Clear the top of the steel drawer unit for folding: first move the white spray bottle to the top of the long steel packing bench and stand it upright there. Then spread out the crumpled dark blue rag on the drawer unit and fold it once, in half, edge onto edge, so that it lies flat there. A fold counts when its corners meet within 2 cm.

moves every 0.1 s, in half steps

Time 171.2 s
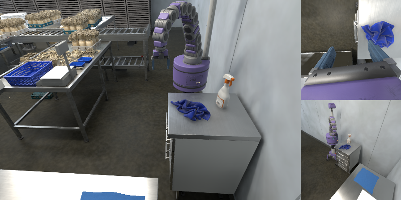C535 R514631528500600500600499506094e546541571

R503496503500500500466
R521496502
R551496497500498500500
R579494492
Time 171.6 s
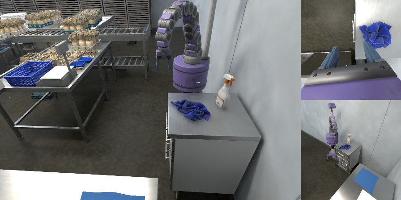C535 R521631528501600501600499506066e550540571

R597490489498496501500
R605490489
R608492492500496500500
R608492490500496500500
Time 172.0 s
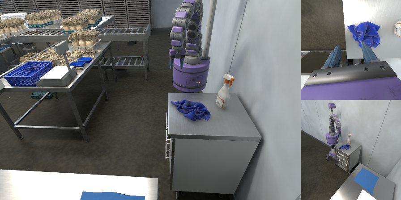C535 R541629525500600500600500509060e566536571

R608492490499496498500
R608494490501496498500
R607494488
R607494486499496498500
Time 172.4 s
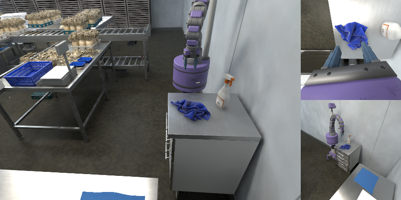C535 R567629522500600501599500511060e583535571

R607494488
R607494488500496500500
R607496488500496500500
R605498489499496498500e572508497
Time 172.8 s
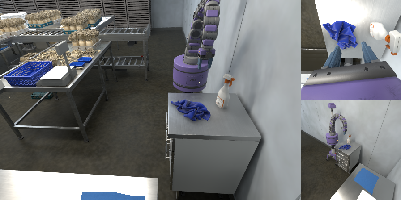C535 R587628520499600501599501514060e599535570

R606498491499496498500
R605498489499496498500
R605498489499496498500
R604500491
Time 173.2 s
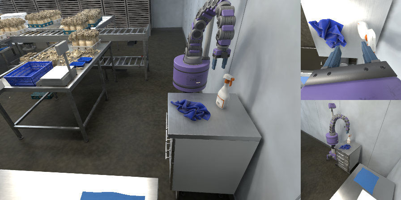C535 R614629517499600500599501517060e614538570

R604500491499496498500
R591498489
R572498490499498498500
R543500497
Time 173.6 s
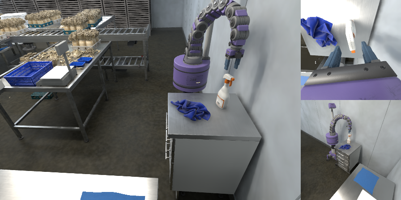C535 R632629515499600500598501519060e626541569

R515498502
hold
R496496501
hold
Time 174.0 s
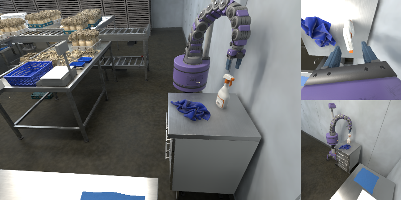C535 R633629515500600500598500519060e626541569

hold
R497496503
R495494504
R495494504
hold
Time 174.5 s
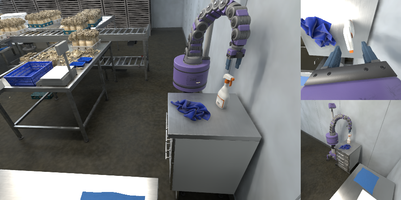C535 R633629515500600500598500519060e626541569

hold
R492522502500498500500
R489548504500496500500
R489564504
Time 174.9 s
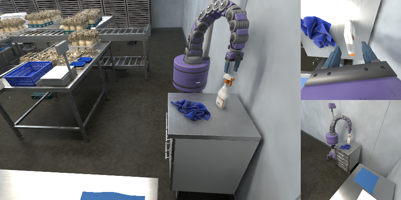C535 R632634515500600500598500520060e626543567

R491568505500498500500
R495566504
R496564501
R497558503
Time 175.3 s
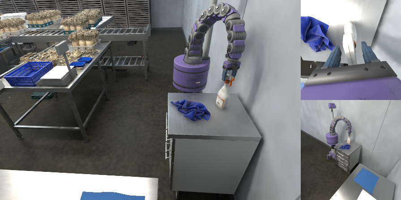C535 R631651515500600501598500521060e627550563

R499544502498500499460
R499522502498500499460
R497504503498500501460
R495496506500500500460
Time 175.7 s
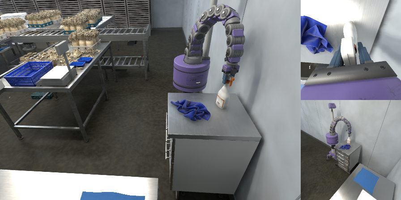C535 R631656515500600500598500521036e628553561

R497496503500500500460
hold
hold
hold
hold
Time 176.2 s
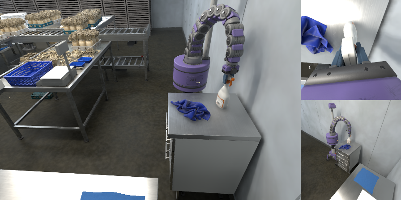C535 R631656515500600500598500521032e628553561

R495468504
R492436502
R488406502e492460528
R481394500
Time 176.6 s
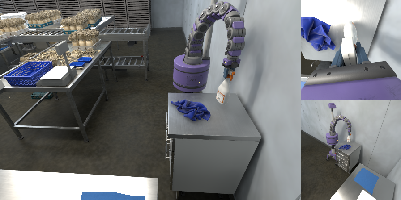C535 R629642516500600501598500521032e627547565

R458404492498506501500
R431428488498516501500
R409458484498520499500
R398480481498522499500
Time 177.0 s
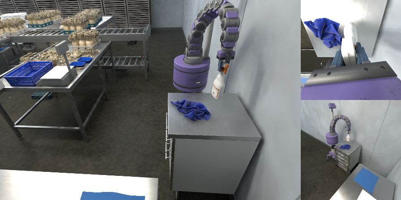C535 R614631512500600500600500510032e617540566

R395490484500524500500
R396490482500524500500
R397490484498524501500
R401490484498522501500
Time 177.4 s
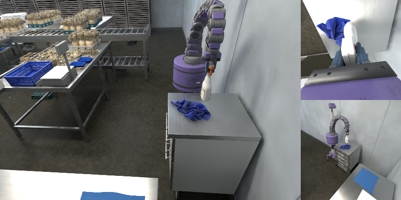C535 R591630508500600500600500491032e602540562

R417490488498518501500
R439490492500514500500
R468490497500508500500
hold
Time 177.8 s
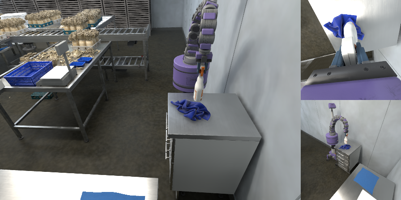C535 R580630506500600500598500483032e593540559

hold
hold
hold
R501492502
R502492501
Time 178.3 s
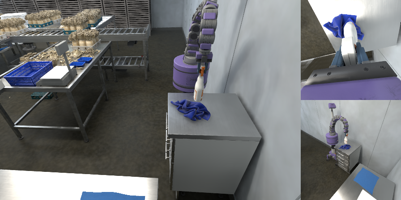C535 R580630506500600500598500483032e593540559

hold
R503492503
hold
hold
hold
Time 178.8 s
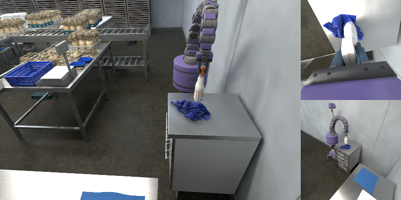C535 R581630506500600500599500483032e593540559

B499498501
B497492504
B495484509
B492475514
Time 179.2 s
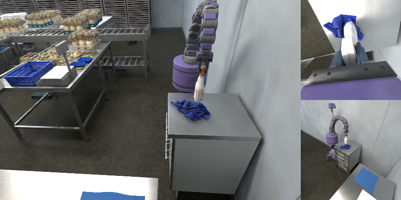C535 R581630507499600500599501484032e591540560

B490466518
B487459522
B485453526
B484447530
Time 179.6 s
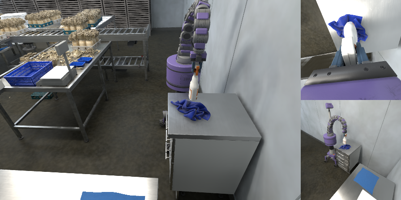C535 R570630511500600500600500491032e577540564

B483443532
B482439534
B481436535
B480435536
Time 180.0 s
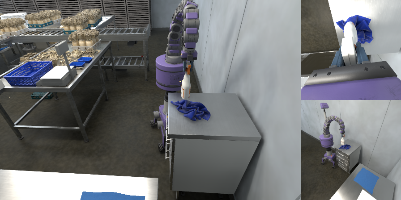C535 R558630514500600500600500500032e558540568

B480435537
B481435536
B481437535
B482440533
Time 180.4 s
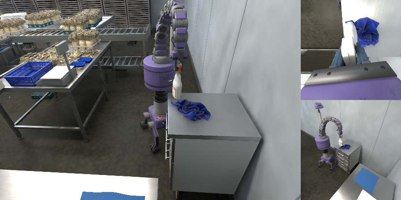C535 R543630518500600500599500511032e538540572

B483444531
B485450528
B487456524
B489463520
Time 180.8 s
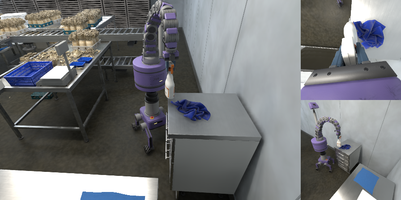C535 R528630519500600500598500521032e521540573

B490471516
B493479512
B496487508
B499494504
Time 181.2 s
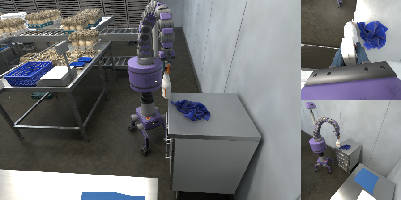C535 R523630519500600500597500524032e515540573

B501495505
B504490511
B508482520
B511474529
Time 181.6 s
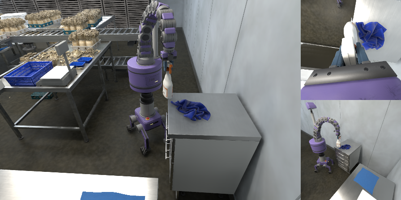C535 R527630519499600500596501528032e514540570

B514467537
B517462544
B520457551
B522453557
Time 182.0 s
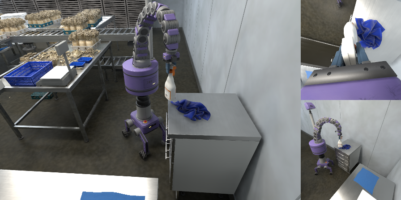C535 R531630510500600500592500540032e511540560

B524449561
B527445566
B529442570
B530440572
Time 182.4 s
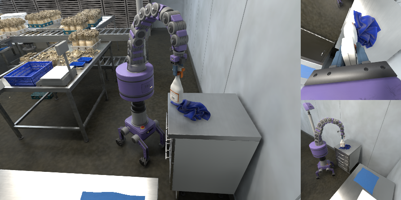C535 R542630501500600500582500558032e513540547

B530438574
B531437576
B531436576
B531437574
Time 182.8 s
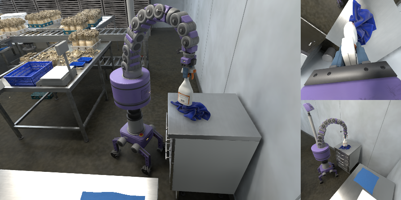C535 R556630493500600500566500575032e518540532

B530439573
B529441570
B526445566
B525448562
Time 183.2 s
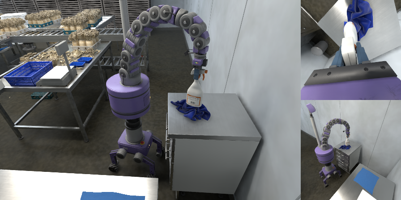C535 R570630489500600500549500587032e525540519

B523452557
B520457551
B517463544
B514469537
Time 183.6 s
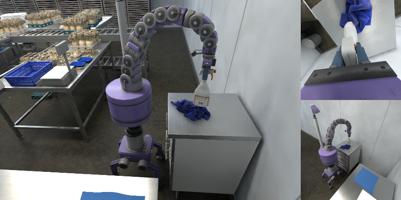C535 R581630488500600500536500593032e532540511

B511475529
B508481521
B505488513
B502496506
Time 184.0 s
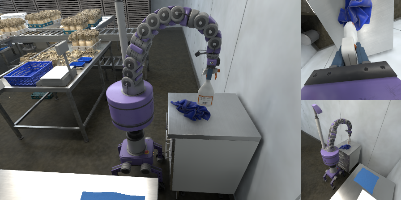C535 R586630488500600500528500596032e536540507

hold
hold
hold
hold
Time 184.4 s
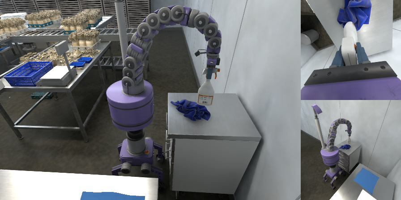C535 R587630489500600500527500596032e536540508

hold
R477494473500506500500
R458494446500510500500
R440492426500514500500
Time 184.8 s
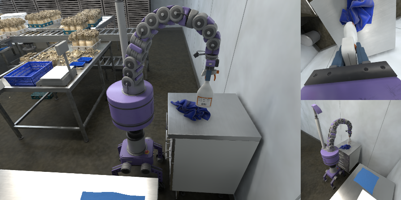C535 R583630483500600500531500595032e533539503

R433494415500518500500
R432494412500518500500
R432494412501518502500
R432496412501520502500
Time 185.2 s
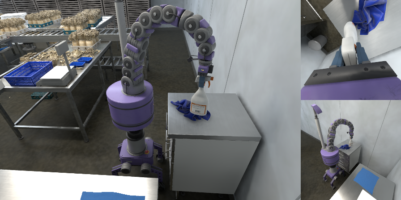C535 R569630464500600500544500590032e525537492

R432498412500518500500
R433496413500518500500
R432494412498518501500
R433494413498518501500
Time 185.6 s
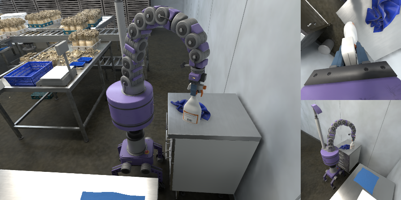C535 R554631444500600500556500583032e516536479

R431494414500520500500
R428494418500520500500
R426496418499518498500
R421496423499518498500
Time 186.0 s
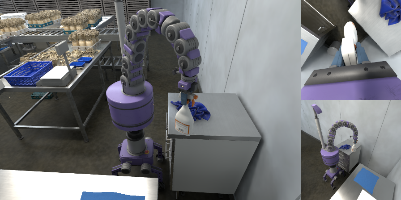C535 R539632426500600500567500574032e507537465

R418496426500520500500
R417496429498520501500
R415496432498518501500
R412496435500520500500
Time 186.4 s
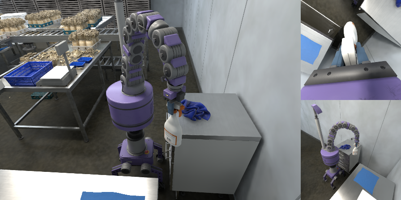C535 R521633409500600500577500564032e496538454

R408496437500520500500
R409496439498520501500e451510456
R408496443498518501500e452510459
R404496448499518498500e444512456
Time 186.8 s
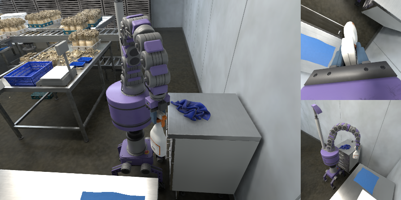C535 R501634395500600500586500552032e484540444

R401498451499520498500
R399498456500520500500
R399496458498518501500
R398496459498518501500
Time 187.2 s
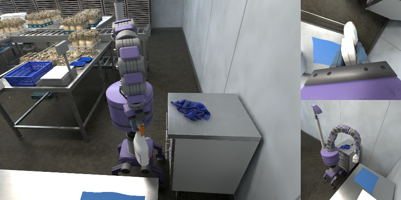C535 R480635384500600500592500539032e470543437

R396498464500520500500
R394500467500520500500
R395498469497518499500
R394496471498518501500
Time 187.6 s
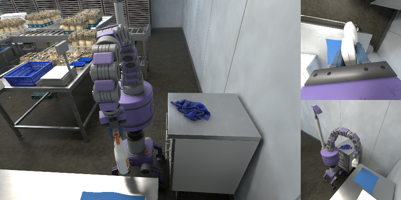C535 R457636376500600500597500525032e456547431

R395498473500518500500
R396500470500518500500
R394498471498518501500
R394498471498518501500
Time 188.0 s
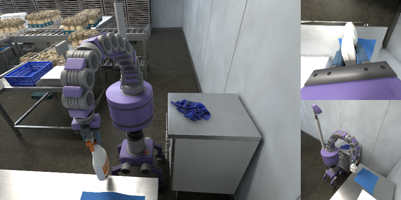C535 R436637370500600501599499513032e443553424

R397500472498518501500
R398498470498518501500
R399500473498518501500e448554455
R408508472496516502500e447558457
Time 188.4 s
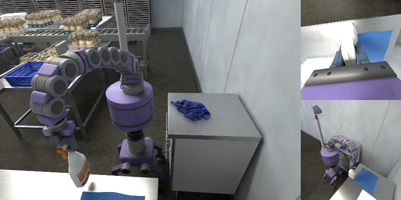C535 R410639362501600501600499497032e431564416

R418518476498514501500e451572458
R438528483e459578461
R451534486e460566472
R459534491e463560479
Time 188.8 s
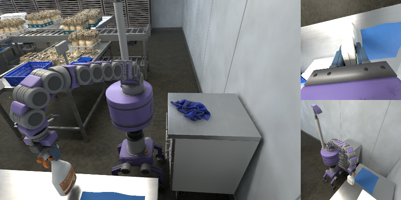C535 R394646357500600500600500491032e421577410

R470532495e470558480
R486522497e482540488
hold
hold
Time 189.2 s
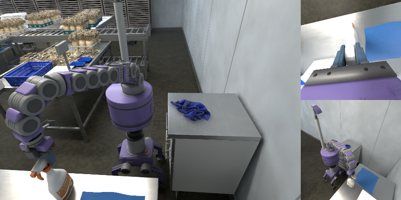C535 R390651357501600500600499491028e416582408

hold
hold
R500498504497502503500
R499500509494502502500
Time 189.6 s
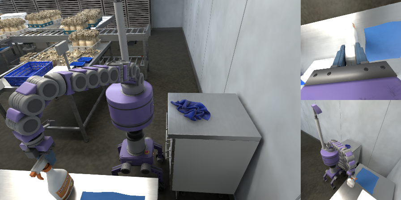C535 R390651357501600500600499491028e416581409

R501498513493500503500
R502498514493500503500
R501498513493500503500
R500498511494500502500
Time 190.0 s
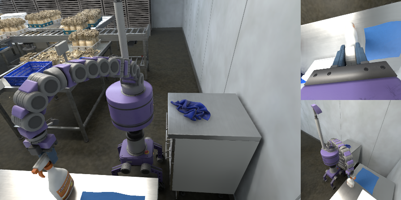C535 R390652359501600495600499491028e416574414

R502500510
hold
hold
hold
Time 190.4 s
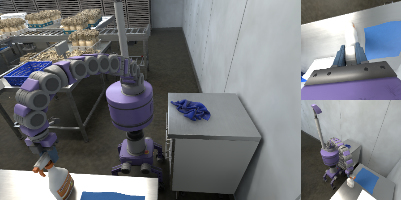C535 R391652360500600492600499491028e416572416

R499504503501500502532
hold
R500502500
R503498501
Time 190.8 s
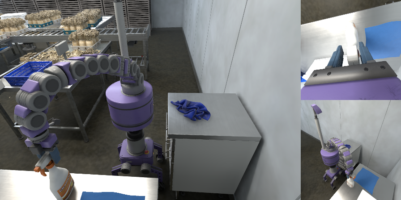C535 R390653360500600493600499491047e416573416

R503490507
R504478514
R504460524
R508442538
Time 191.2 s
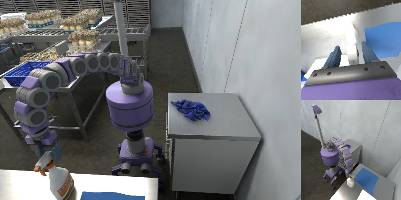C535 R391649362500600493600500491060e417569418

R511426552
R520418557
R548438556502496499500
R577462548502492499500
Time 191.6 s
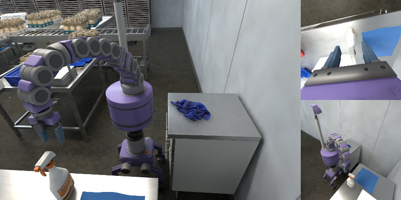C535 R394635372499600492600500492060e420554430

R597488539503490501500
R604500530503488501500
R605504527502488499500
R605506527502490499500
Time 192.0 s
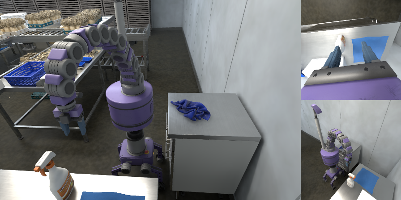C535 R417634381499600493600501501060e433545438

R606508529502488499500
R606506529502488499500
R604506530502490499500e570488511
R603504528502490499500e570490511
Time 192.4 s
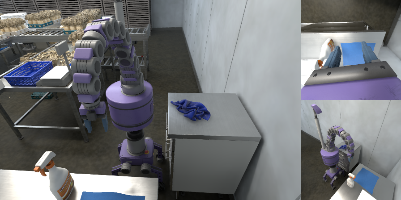C535 R440636387499600494600501509060e448542442

R605508531502488499500e568492512
R604508530501488497500e566494513
R602512535501488497500e565498516
R601512537502488499500e564500518
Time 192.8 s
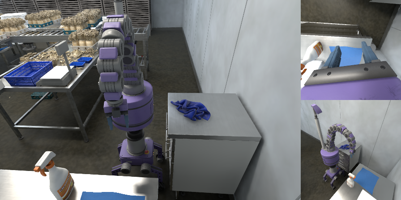C535 R462638394500600495598501517060e463540446

R598512541502488499500e565500520
R597516544502488499500e563502521
R594518547500488500500
R593520550502488499500
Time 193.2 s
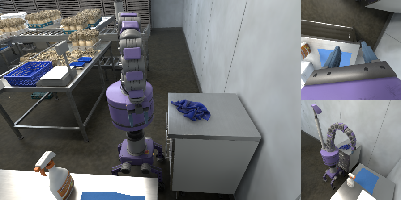C535 R481642401500600496597501525060e478540452

R589522556502488499500
R587522556501488497474
R586524559501488497500
R581526563502488499500
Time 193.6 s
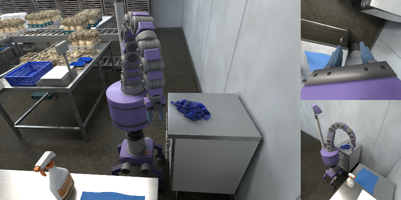C535 R503648415500600497594501535046e491542458

R577528567502488499500
R575530568501488497500
R573532569501488497500
R568534573502488499500
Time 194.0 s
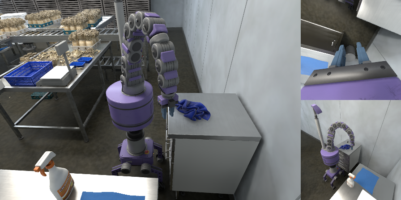C535 R518654428500600497591501542034e504545466

R564534575502488499500
R563536577502488499500
R560538579502490499500
R558538580502490499500
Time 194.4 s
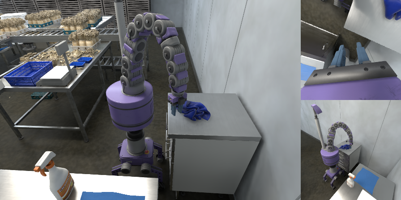C535 R534664446499600498586501551034e516550475

R556538580502488499500
R555540583504488498500
R555540583504488498500
R559540582501490497500
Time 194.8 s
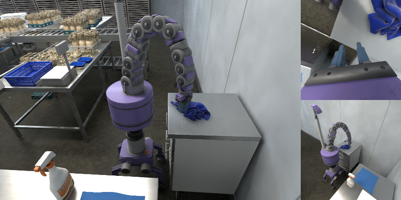C535 R546673464499600499581501558034e528556484

R559538582501490497500
R555536579502488499500
R545532565502490499500
R534522549501494497500
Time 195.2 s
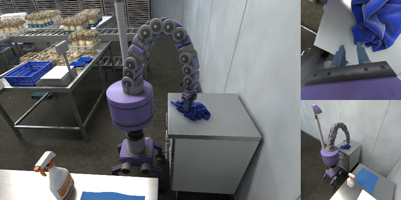C535 R557681478499600499577501564034e539563496

R518510527
R504502509502498499500
hold
hold
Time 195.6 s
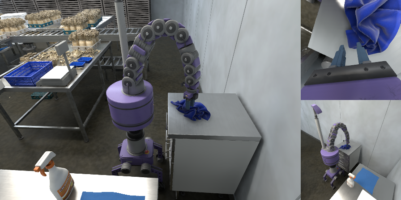C535 R560683483499600500576501566034e541565498

R494528496502502499500
R491560493502506499500
R491574493500506500500
R493570494
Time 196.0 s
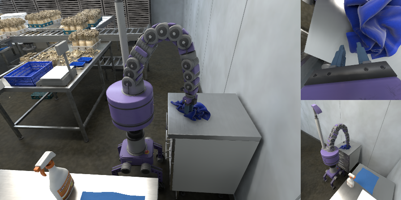C535 R559692482499600501577500563034e546573492

R493560499499502498500
R499544498
R498522501
R498506501
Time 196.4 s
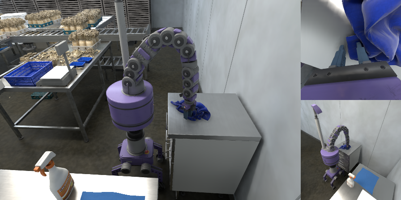C535 R558704482500600500578500562034e549582488

hold
hold
R498502501500500500466
hold
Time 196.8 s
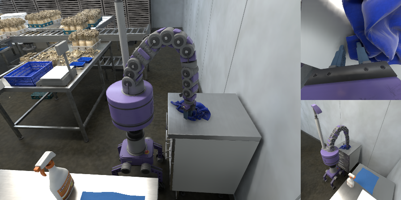C535 R558704482501600500578499562031e549582488

hold
hold
R496500502499500503500
hold
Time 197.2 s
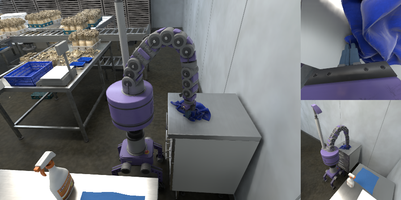C535 R558705482501600500578499562005e549582488

hold
hold
R497480493500496500500
R496458484500490500500
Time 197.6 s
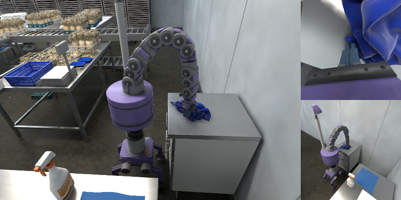C535 R558704482500600500578500563004e548580488

R494442476500486500500
R494434470500486500500
R493436457498484501500
R490444452498484501500
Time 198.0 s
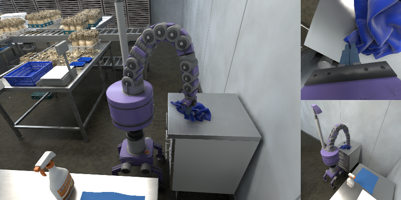C535 R557690475501600500570500571004e541570486

R492458456501488502500
R493472464500490500500
R494486481
hold
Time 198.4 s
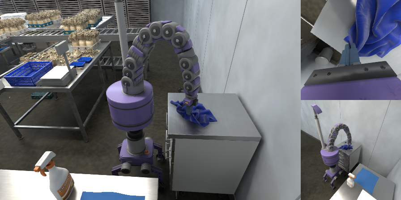C535 R556684467501600500565499576004e537565481

hold
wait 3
R499498503
hold
hold
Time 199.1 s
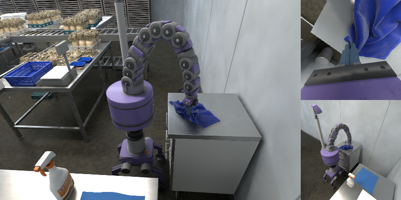C535 R556684467500600500565500576004e537565482

hold
R487498495495492504500
R476498484488484507500
R468500477484480509500
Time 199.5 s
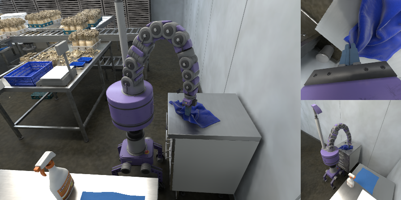C535 R553684465497600495559506581004e538565484

R462500473482476510500
R461500469481474510500
R463498470478474509500
R466498471478474509500
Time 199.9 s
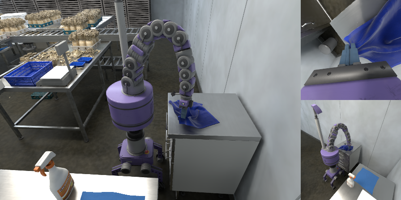C535 R545685458493598480541522589004e538567490

R465500474479476511500
R469508478479478511500
R477518488478480509500
R489532505477488508500
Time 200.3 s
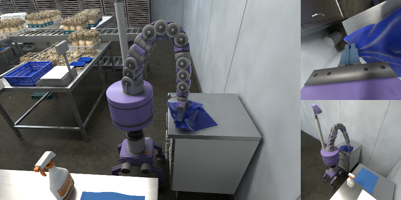C535 R540687454490593465526536590004e541573500

R499542522477496508500
R505540537479500507500
R509532546481500506500
R509522546484500503500
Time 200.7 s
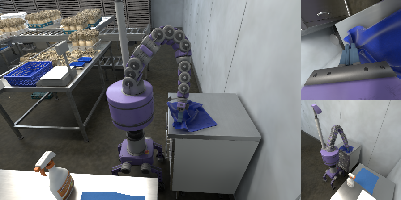C535 R541697462486585449522553582004e548590523

R507516543486500504519
R504508524493500503500
R503500507
R500494500
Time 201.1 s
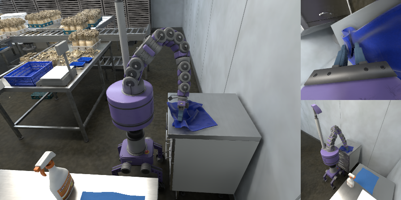C535 R542698467485582445521557579023e548597535

hold
R500496500500500500500
R501490502500500500508
R502468510
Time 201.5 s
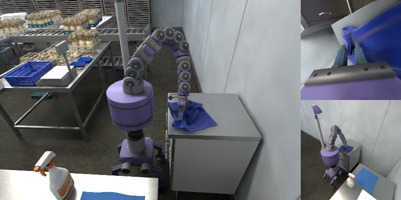C535 R543697467485582445521557579024e548595535

R507444521
R521440539506494499500
R540452553513486501500
R555472562520480502500
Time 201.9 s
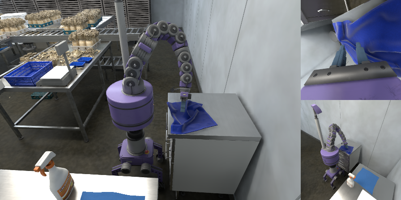C535 R549686477488586450516552584031e542582539

R568490567525476502500
R570498568527476502500e515466478
R569500571528474499500e518472475
R570500572528474499500
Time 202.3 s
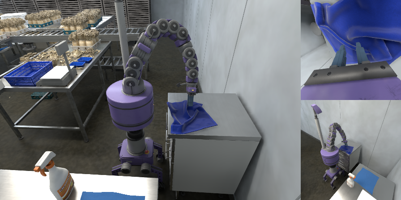C535 R564685493495594466498534594031e545574535

R569498571529474501500
R571498570529474501500
R567498571529474501500
R567500571528476499500
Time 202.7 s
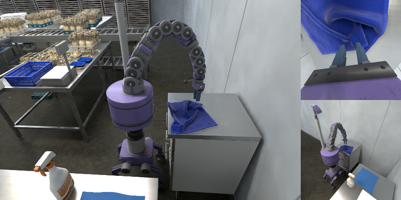C535 R578685507498598482482517597031e551570528

R566498568526476500500
R555496557522478500500
R540498542517484499500
R520500522513492499500
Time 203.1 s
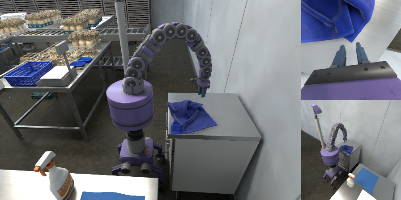C535 R591685521499600499466501594031e557571523

R507498506
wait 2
R499498498
hold
R498498496
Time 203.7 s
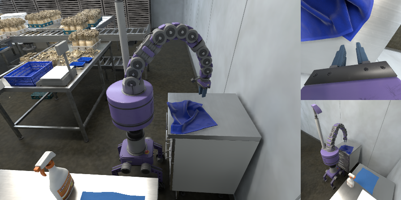C535 R591685521500600500466500594031e558571522

R498498494
hold
hold
R499496498
hold
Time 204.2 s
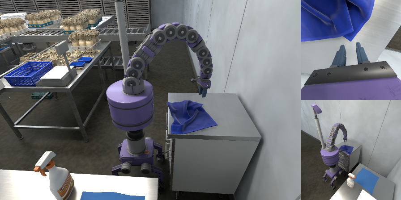C535 R591685520500600500466500594031e558571521

R499508498500500500497
R498526496500502500500
R498540496
R498546496500504500500
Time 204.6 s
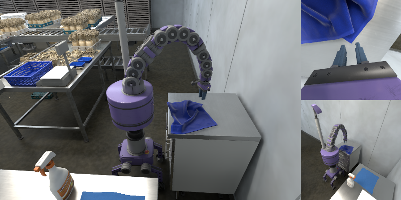C535 R591691520500600500467500594028e560576521

R496546495
R496548495500504500500
R498542494
R498536496499502498500
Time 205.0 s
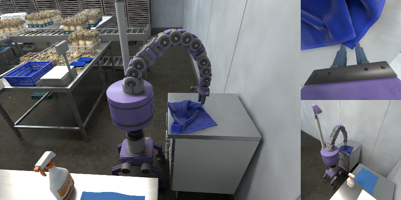C535 R591703519499600500470500595028e564584521

R497524497
R497510499
hold
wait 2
R497500499
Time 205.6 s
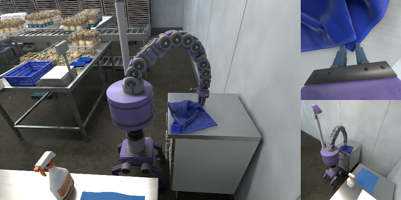C535 R591705519500600500470500595028e565587521

R497504499
R499506498
R499506498
R499506498
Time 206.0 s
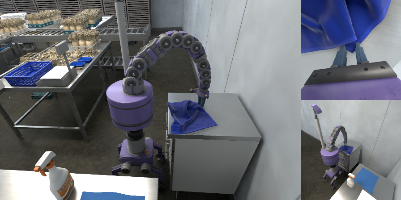C535 R591707519500600500470500595028e566588521

R499496498
hold
R497500499
hold
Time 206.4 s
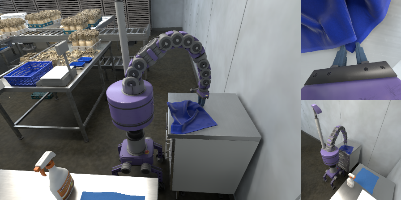C535 R591707519500600500470500595028e566588521

hold
hold
R497498499502500499490
R497498499502500499490
R497498499500500500490
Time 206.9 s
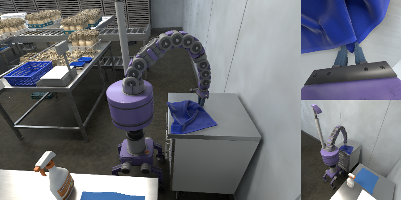C535 R591707519500600500470500595019e566588520

R497498499499500498490
R499498498499500498491
R499498498500500500495
hold
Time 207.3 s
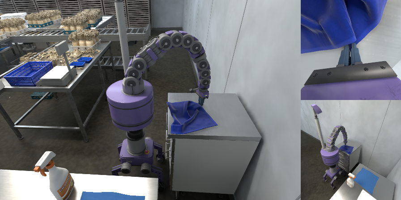C535 R591707519500600500470500595008e565588521

hold
hold
hold
R513474510500494500500
R528450521500488500490
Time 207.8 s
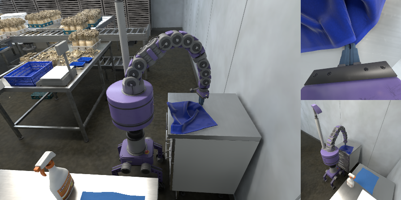C535 R592705520500600500469500595004e565587521

R539438531500482500500
R551442537500480500500
R563462547502480499500
R568486552502480499500
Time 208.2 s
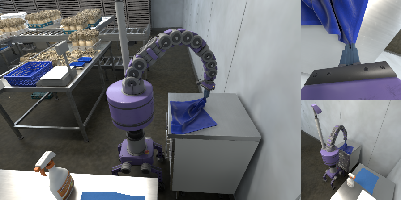C535 R603694529500600500456500590004e567582527

R571506550501480497500
R568520547501480497500
R559532542501482497500
R551536537501484497500
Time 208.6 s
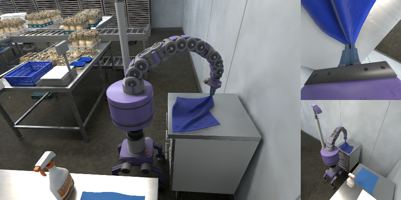C535 R619698540500600500443500582004e575593532

R541536530501486497500
R534530523502488499500
R518516512
R505504502
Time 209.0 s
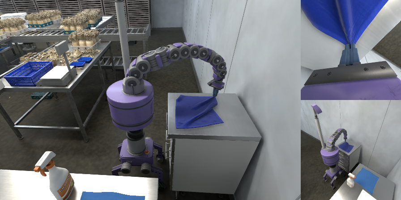C535 R626704545500600501436499577004e580603534

hold
hold
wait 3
R497496497
hold
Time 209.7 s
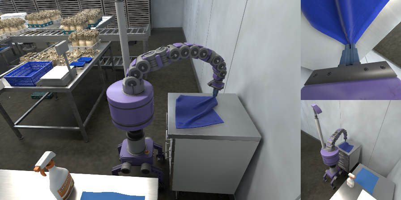C535 R626705545500600501437500577004e580603534

hold
hold
R497496499500498500520
hold
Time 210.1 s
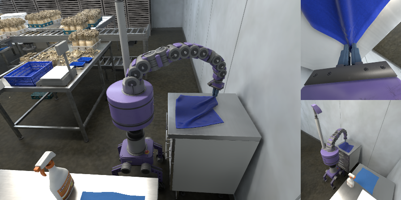C535 R626704545500600501436500577014e580603534

R499494498
R499490498500500500515
R497466499
R491440499
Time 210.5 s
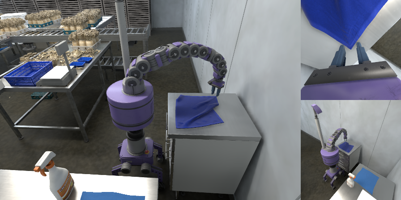C535 R626702545500600501436500577034e579601534

R465428500500498500500
R439432500500494500500
R416456503500490500500
R402478505500490500500
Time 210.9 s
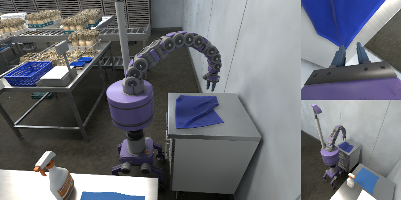C535 R612689546501600501432500574034e570585537

R396490505498488501500
R395492503498488501500
R395492503501488502500
R396490505501490502500
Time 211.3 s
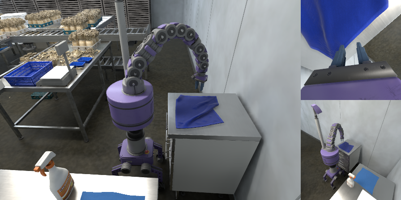C535 R592688547501600500427501568034e557574541

R395490503499490503500
R398490505500488500500
R395492503500488500500
R397492503499488503500
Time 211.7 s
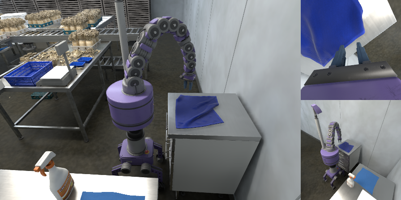C535 R566686548501600500421501561034e543567543

R415494504499490503500
R438494503501494502500
R468496501
R488496498
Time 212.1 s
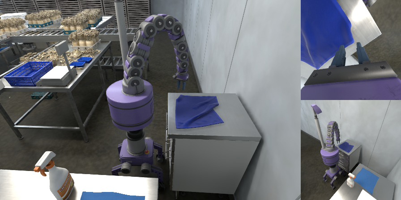C535 R555685548501600500419500558034e536565544

hold
hold
R501528497500492500500
R505560496500484500500
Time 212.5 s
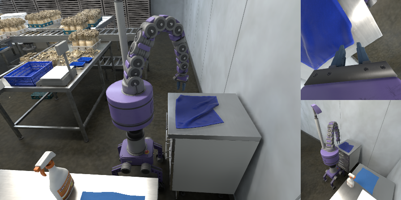C535 R555690548500600500416500555034e538567544

R507574495500482500500
R507568497499486498500
R501558497499492498500
R502544499
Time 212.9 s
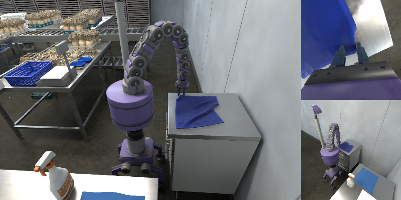C535 R557705548500600500412500547034e547580546

R497524499
hold
hold
hold
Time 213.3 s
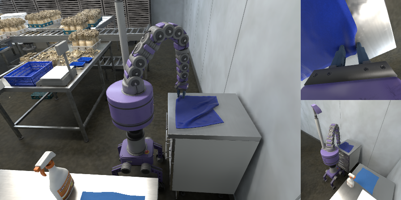C535 R557707548501600500412501547034e548583546

R498498496501500502490
R498498496501500502490
R497500497500500500490
R497500497500500500490
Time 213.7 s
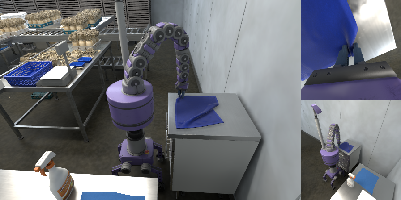C535 R557707547501600499412501547015e548583546

R497498499500500500491
R497500499503500501493
R497500499503500501494
R497498499500502500495
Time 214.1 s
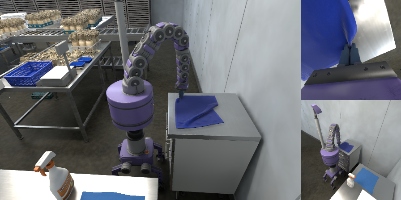C535 R557706547500600500412500547007e548583545

R497500499
R497500499500500500500
hold
R497494499
R496470500
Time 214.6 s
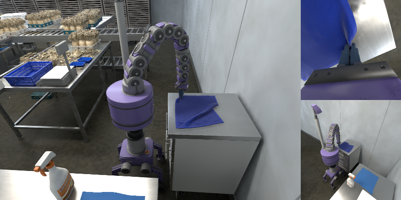C535 R557706548501600500412501547007e548583546

R491444499
R486434502
R484442503
R488466503
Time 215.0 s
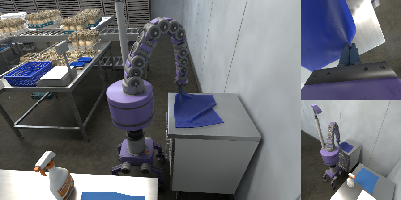C535 R555694548501600500412501547007e541572545

R494488501
hold
hold
hold
hold
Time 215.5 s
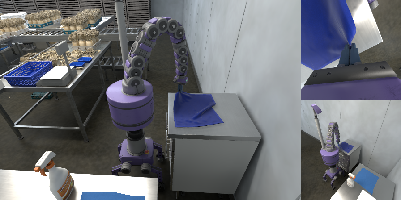C535 R554693549500600500412500547007e540571545

R497502499507500510500
R496506500511500521500
R497510497514500527500
R496510500517500530500
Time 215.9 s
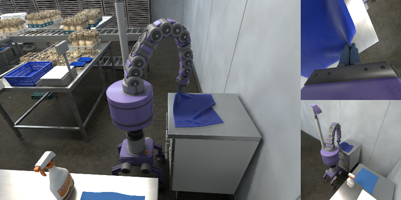C535 R553695549485598508413483547006e547574537

R493510499519500533500
R496510500519500533500e557546450
R496512500519500533500
R496510500518500532500
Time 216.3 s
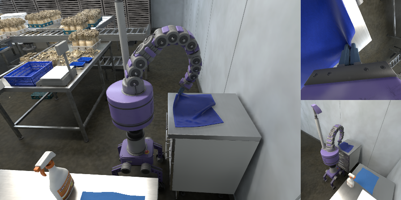C535 R553698549460589521421455542006e559583525

R492508497515500526500
R497502499512500519517
R496500500507500512500
R500498500502500504500
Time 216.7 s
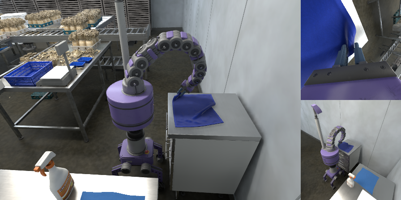C535 R552699549450582528428443539023e565591519

R499494498
hold
R499496498
R501490497500500500506
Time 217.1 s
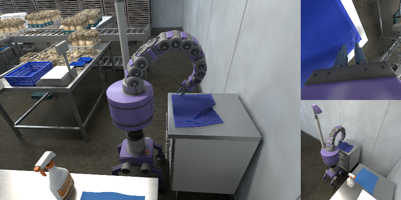C535 R552698549450582527428443539023e565591519

R508468492
R517446484
R533440466497506497500
R544450446491514495500
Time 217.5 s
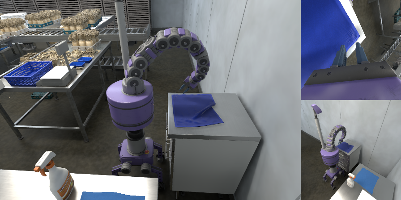C535 R558688544452583527428445542029e563583516

R554468429488522492500
R561488418485526489500
R563498412484528487500
R563498412483528486500
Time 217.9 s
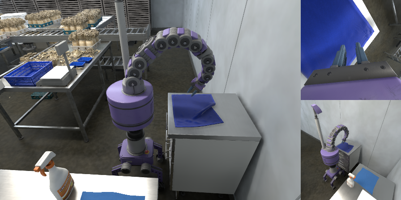C535 R572686527464590526435456561029e563578505

R562498411484528487500
R562498411484528487500
R563498412482528488500
R561496413481528486500
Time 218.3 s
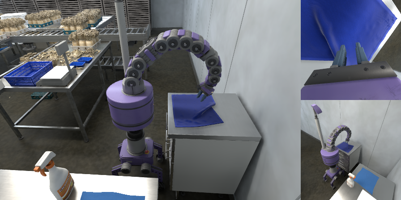C535 R586686507477595520446470579029e563578496

R560498411483528486500
R560498411484526487500
R562498411482526488500
R562500411482528488500
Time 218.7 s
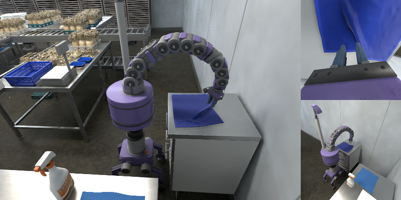C535 R600686488489599512462485591029e565579489

R560498411484528487500
R559496414483528486500
R548498429486524488500
R536498448490516491500
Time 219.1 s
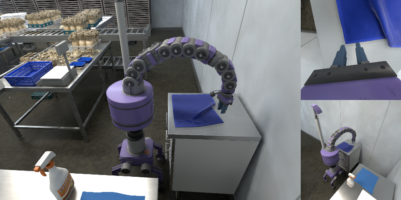C535 R612685471499600503479497598029e568583483

R519498472493508494500
hold
hold
hold
hold
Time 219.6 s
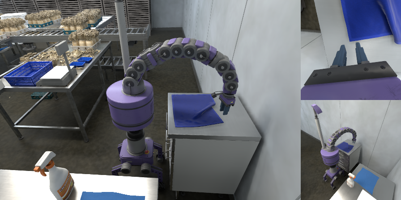C535 R613685469500600500481500598029e568584482

hold
hold
R500496504
hold
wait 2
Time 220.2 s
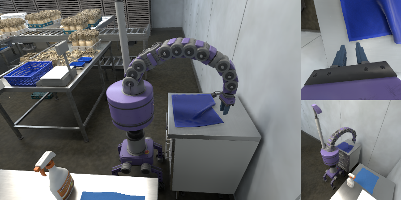C535 R614685469500600500481500598029e569584482

R497518499500502500500
R497540499
R499550498500502500500
R498550501
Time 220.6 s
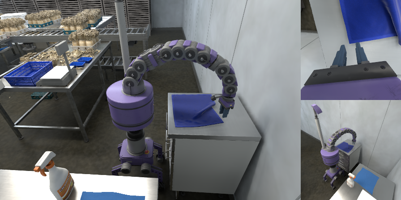C535 R614693469500600500482500598029e570589481

R496552502500502500500
R496550500500504500500
R497542499
R499532498499502498500
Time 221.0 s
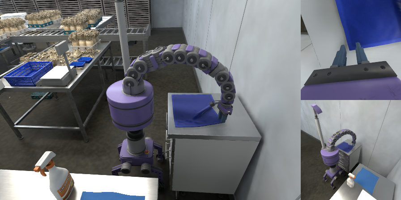C535 R613704468500600501484499599029e573597481

R498518501
hold
R496498502
hold
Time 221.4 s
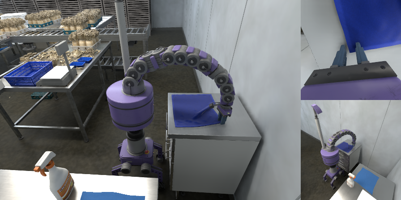C535 R613707468500600500485500599029e573599481

hold
hold
R498498501500500500470
R496498500
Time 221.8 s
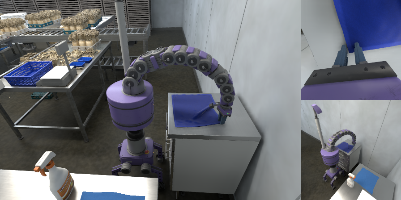C535 R613707468500600500485500599023e573599481

hold
hold
hold
hold
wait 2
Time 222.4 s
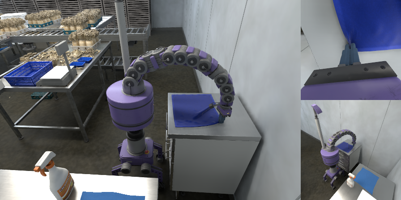C535 R613707468500600500485500599004e573599480

R502476490498508501500
R506456478500518500500
R511466459500524500500
R514492442500526500500
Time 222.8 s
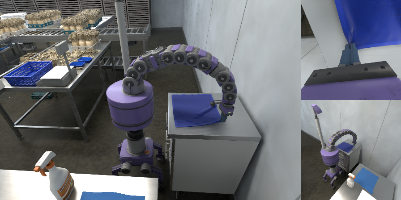C535 R614701463500600500496500600004e573597478

R514514446500522500500
R510520463499516498500
R506512482497510499500
hold
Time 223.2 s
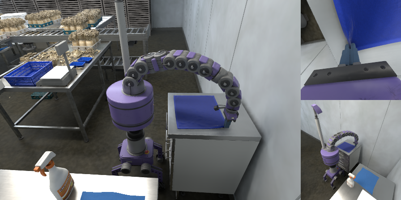C535 R617705455500600500508500600004e574604473

hold
hold
R499466507496500500500
R498434516491500499500
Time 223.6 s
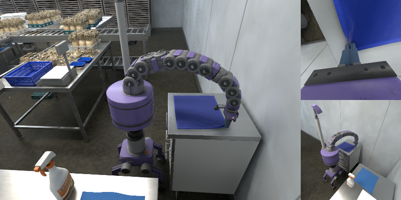C535 R617703455500600498509502600004e574601474

R499412533485500500500
R503406547483500501500
R504410561484500503500
R504418575484500503500
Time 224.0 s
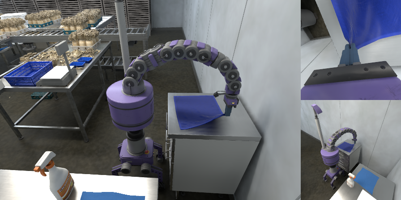C535 R617686462500599489509511599004e571585486

R504432585482500503500
R505442594481500502500
R506454600483500501500
R506466602484500503500
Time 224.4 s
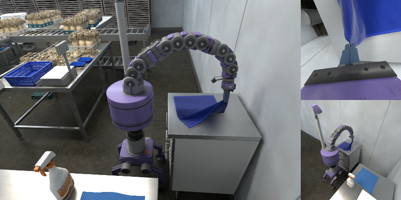C535 R619672484499597474508526596004e570576507

R506476602484500503500
R505486604484500503500
R505496604483500501500
R505508602483500501500
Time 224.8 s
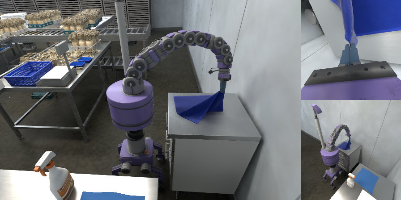C535 R620669506497592462508538592004e571578529

R504520601483500501500
R506528595483500501500
R504544590484500503500
R504552581484500503500
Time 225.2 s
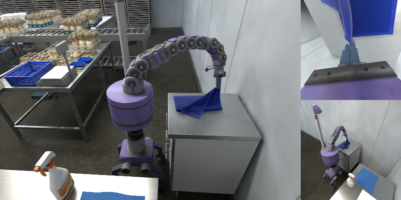C535 R622676528496587450507550586004e574592547

R503562568483500501500
R501566554485500500500e514606557
R501564539489498500500e510586554
R499558524489498500500e504576550
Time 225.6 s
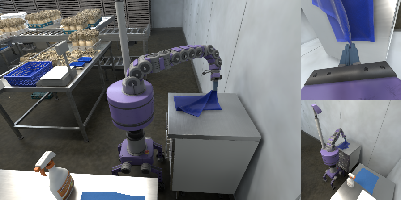C535 R623690541495581441506559580004e576612560

R497554514489500500500e506576541
R500544511491500499520
R498524505
Re498512516
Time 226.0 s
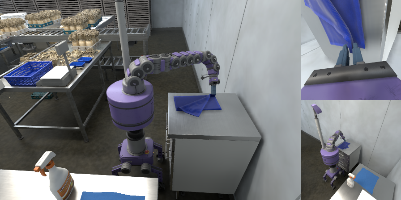C535 R623701544494577436506564576020e577625566

R497494499
R496494502
R499494498
R498488501500500500506
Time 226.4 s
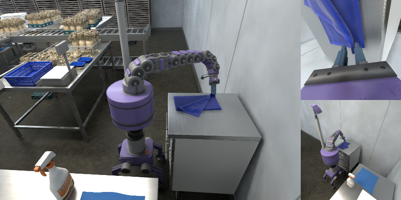C535 R623700544495577436506564576024e577624568

R498464510
R496440515500498500500
R491444504505492502500
R483460486509484505500e488430472
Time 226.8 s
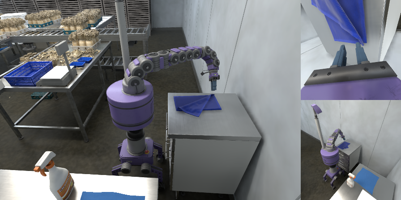C535 R622691547496577437503563577030e575615568

R480470469511480506500e486428458
R475484456514476507500e480432452
R469492448517472508500e475438446
R465496439517470510500e469440448
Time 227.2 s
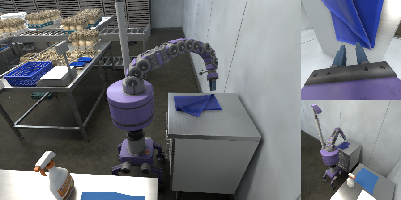C535 R617687538503583445485555582030e570598558

R464496435518470512500
R464494437520470511500
R463494438519470509500
R463494438517470510500
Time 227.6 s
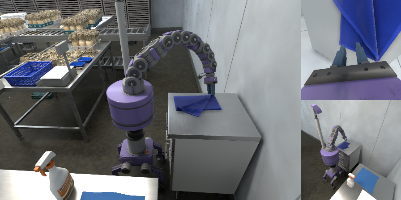C535 R609687524507590458462542583030e564585547

R463496438517468510500
R464494437517468510500
R460494437518468512500
R458494437518468512500
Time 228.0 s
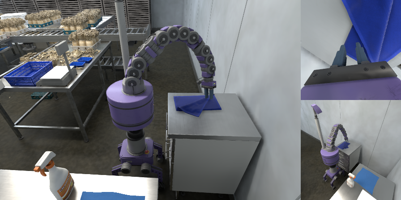C535 R601687510508596473440527575030e561576529

R463496438517470510500
R459496435517470510500
R459494435517468510500
R460494437517468510500
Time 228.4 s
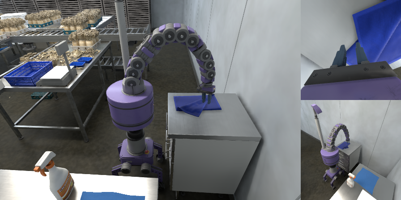C535 R593686497506599488422512561030e556572504

R462496440515470511500
R467496449513476510500
R475496461509482507500
R487496479506490504500
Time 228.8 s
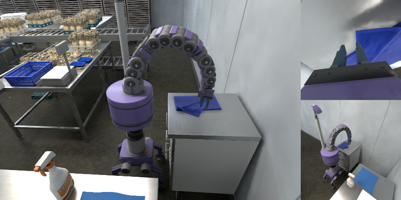C535 R586685486501600500411501546030e551572485

hold
hold
R495502504
R485526511497506499500
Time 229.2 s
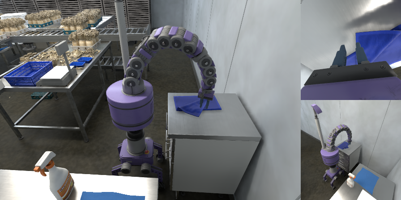C535 R586685485500600501411500545030e551573484

R476554515499512498500
R475570517500512500500
R476572515500510500500
R487558510
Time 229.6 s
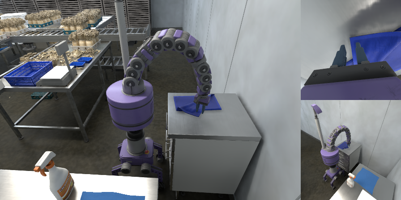C535 R580700488500600500415500552030e555582486

R491546504500502500500
R496524502
R498504501
hold
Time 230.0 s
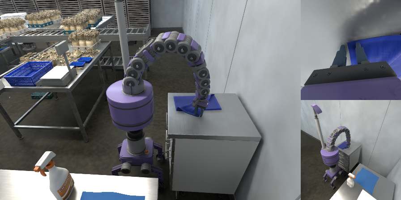C535 R579707489500600500415500553029e558587487

hold
R499498498499500498470
hold
hold
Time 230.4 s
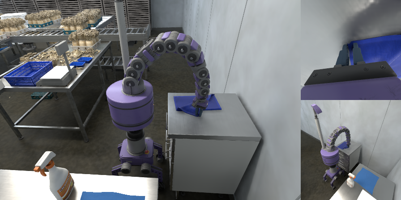C535 R579707489500600500415500553012e557587487

R498500501500500500500
hold
hold
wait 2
R498468505494508496500
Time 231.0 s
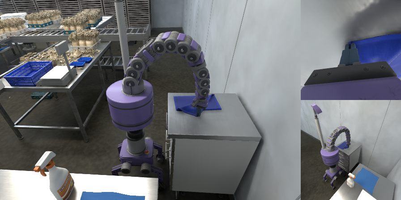C535 R579707489500600500415500553004e557587487

R494438511489516494500
R484418524485522491500
R477412538483528490500
R472414551483530490500
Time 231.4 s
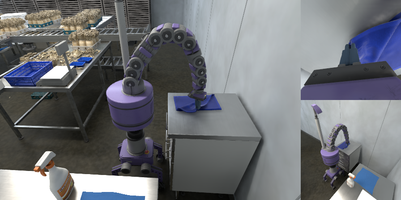C535 R578693492505599490424510564004e551572504

R465424561481530491500
R460438569481530491500
R456450580483530490500
R453466583483530490500
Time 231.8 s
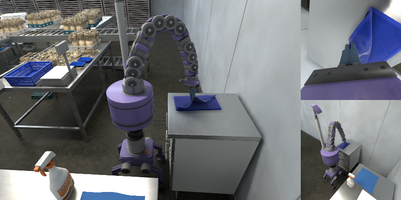C535 R570678505509596474441526577004e538562534

R453476588481530491500
R451492588482530493500
R448508587483530492500
R449526585483530490500
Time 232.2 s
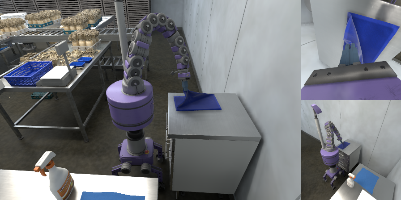C535 R558676526509590457465543583004e524567564

R451538579483530490500
R459554572483528492500
R463564557484528494500
R472566540486526493500
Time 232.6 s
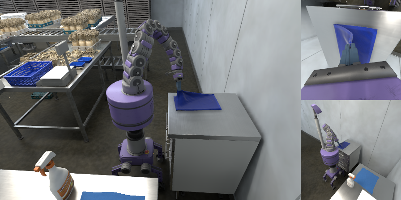C535 R550687541504582443486557581004e515585586

R479562526489522494500
R484556513490518496500
R489546511491514495520
R491526504
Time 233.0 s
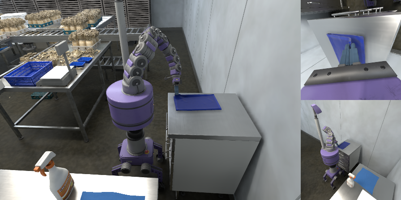C535 R547698545500577436499564577004e516600592

R494506502
R498496501
R498494501
hold
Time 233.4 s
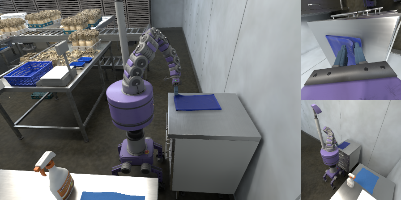C535 R546700546499576435501565576024e516601592

R498490501500502500536
R500468511
R502442519502500499500
R505430522508498499500
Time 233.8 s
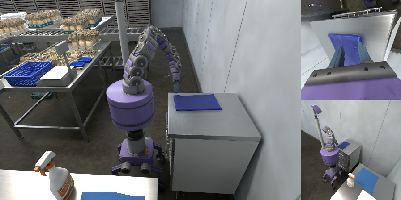C535 R547694549499577436501564577045e514595592

R510428518517500499500
R516436513526500500500
R517446508532500499500
R520448507535500500500
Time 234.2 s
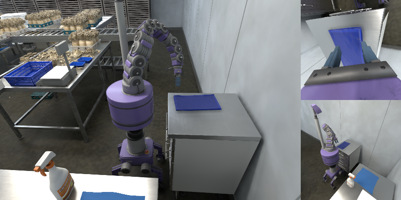C535 R550680552500587451502549587060e515577584

R521448504535500500500
R524446505536500498500
R524446505536500498500
R524446505535500500500
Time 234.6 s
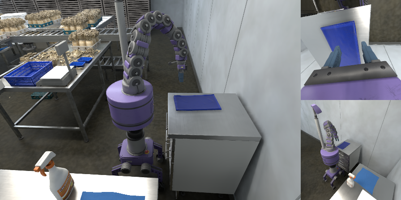C535 R555671554500596473502527596060e520559566

R521448504532500499500
R517456504528500499500
R512466503522500500500
R505482502513500499500
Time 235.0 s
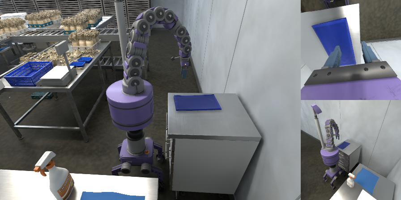C535 R560660555500600496502504600060e524549549

R500494500
hold
hold
hold
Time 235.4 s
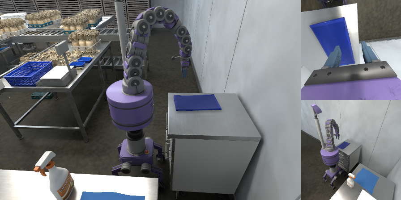C535 R560659556500600500502500600060e524548548

hold
R498498494
hold
hold
R497496497
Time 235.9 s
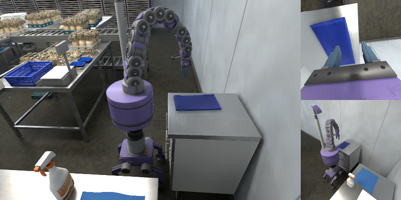C535 R560659555500600500502500600060e524548548

hold
hold
hold
hold
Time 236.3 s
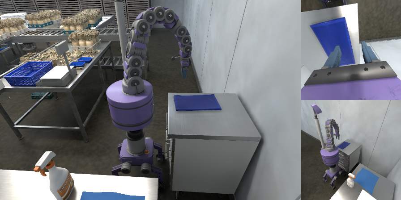C535 R560659555500600500502500600060e524548548

hold
hold
hold
hold
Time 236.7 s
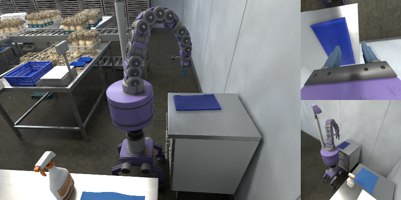C535 R560659555500600500502500600060e524548548

done
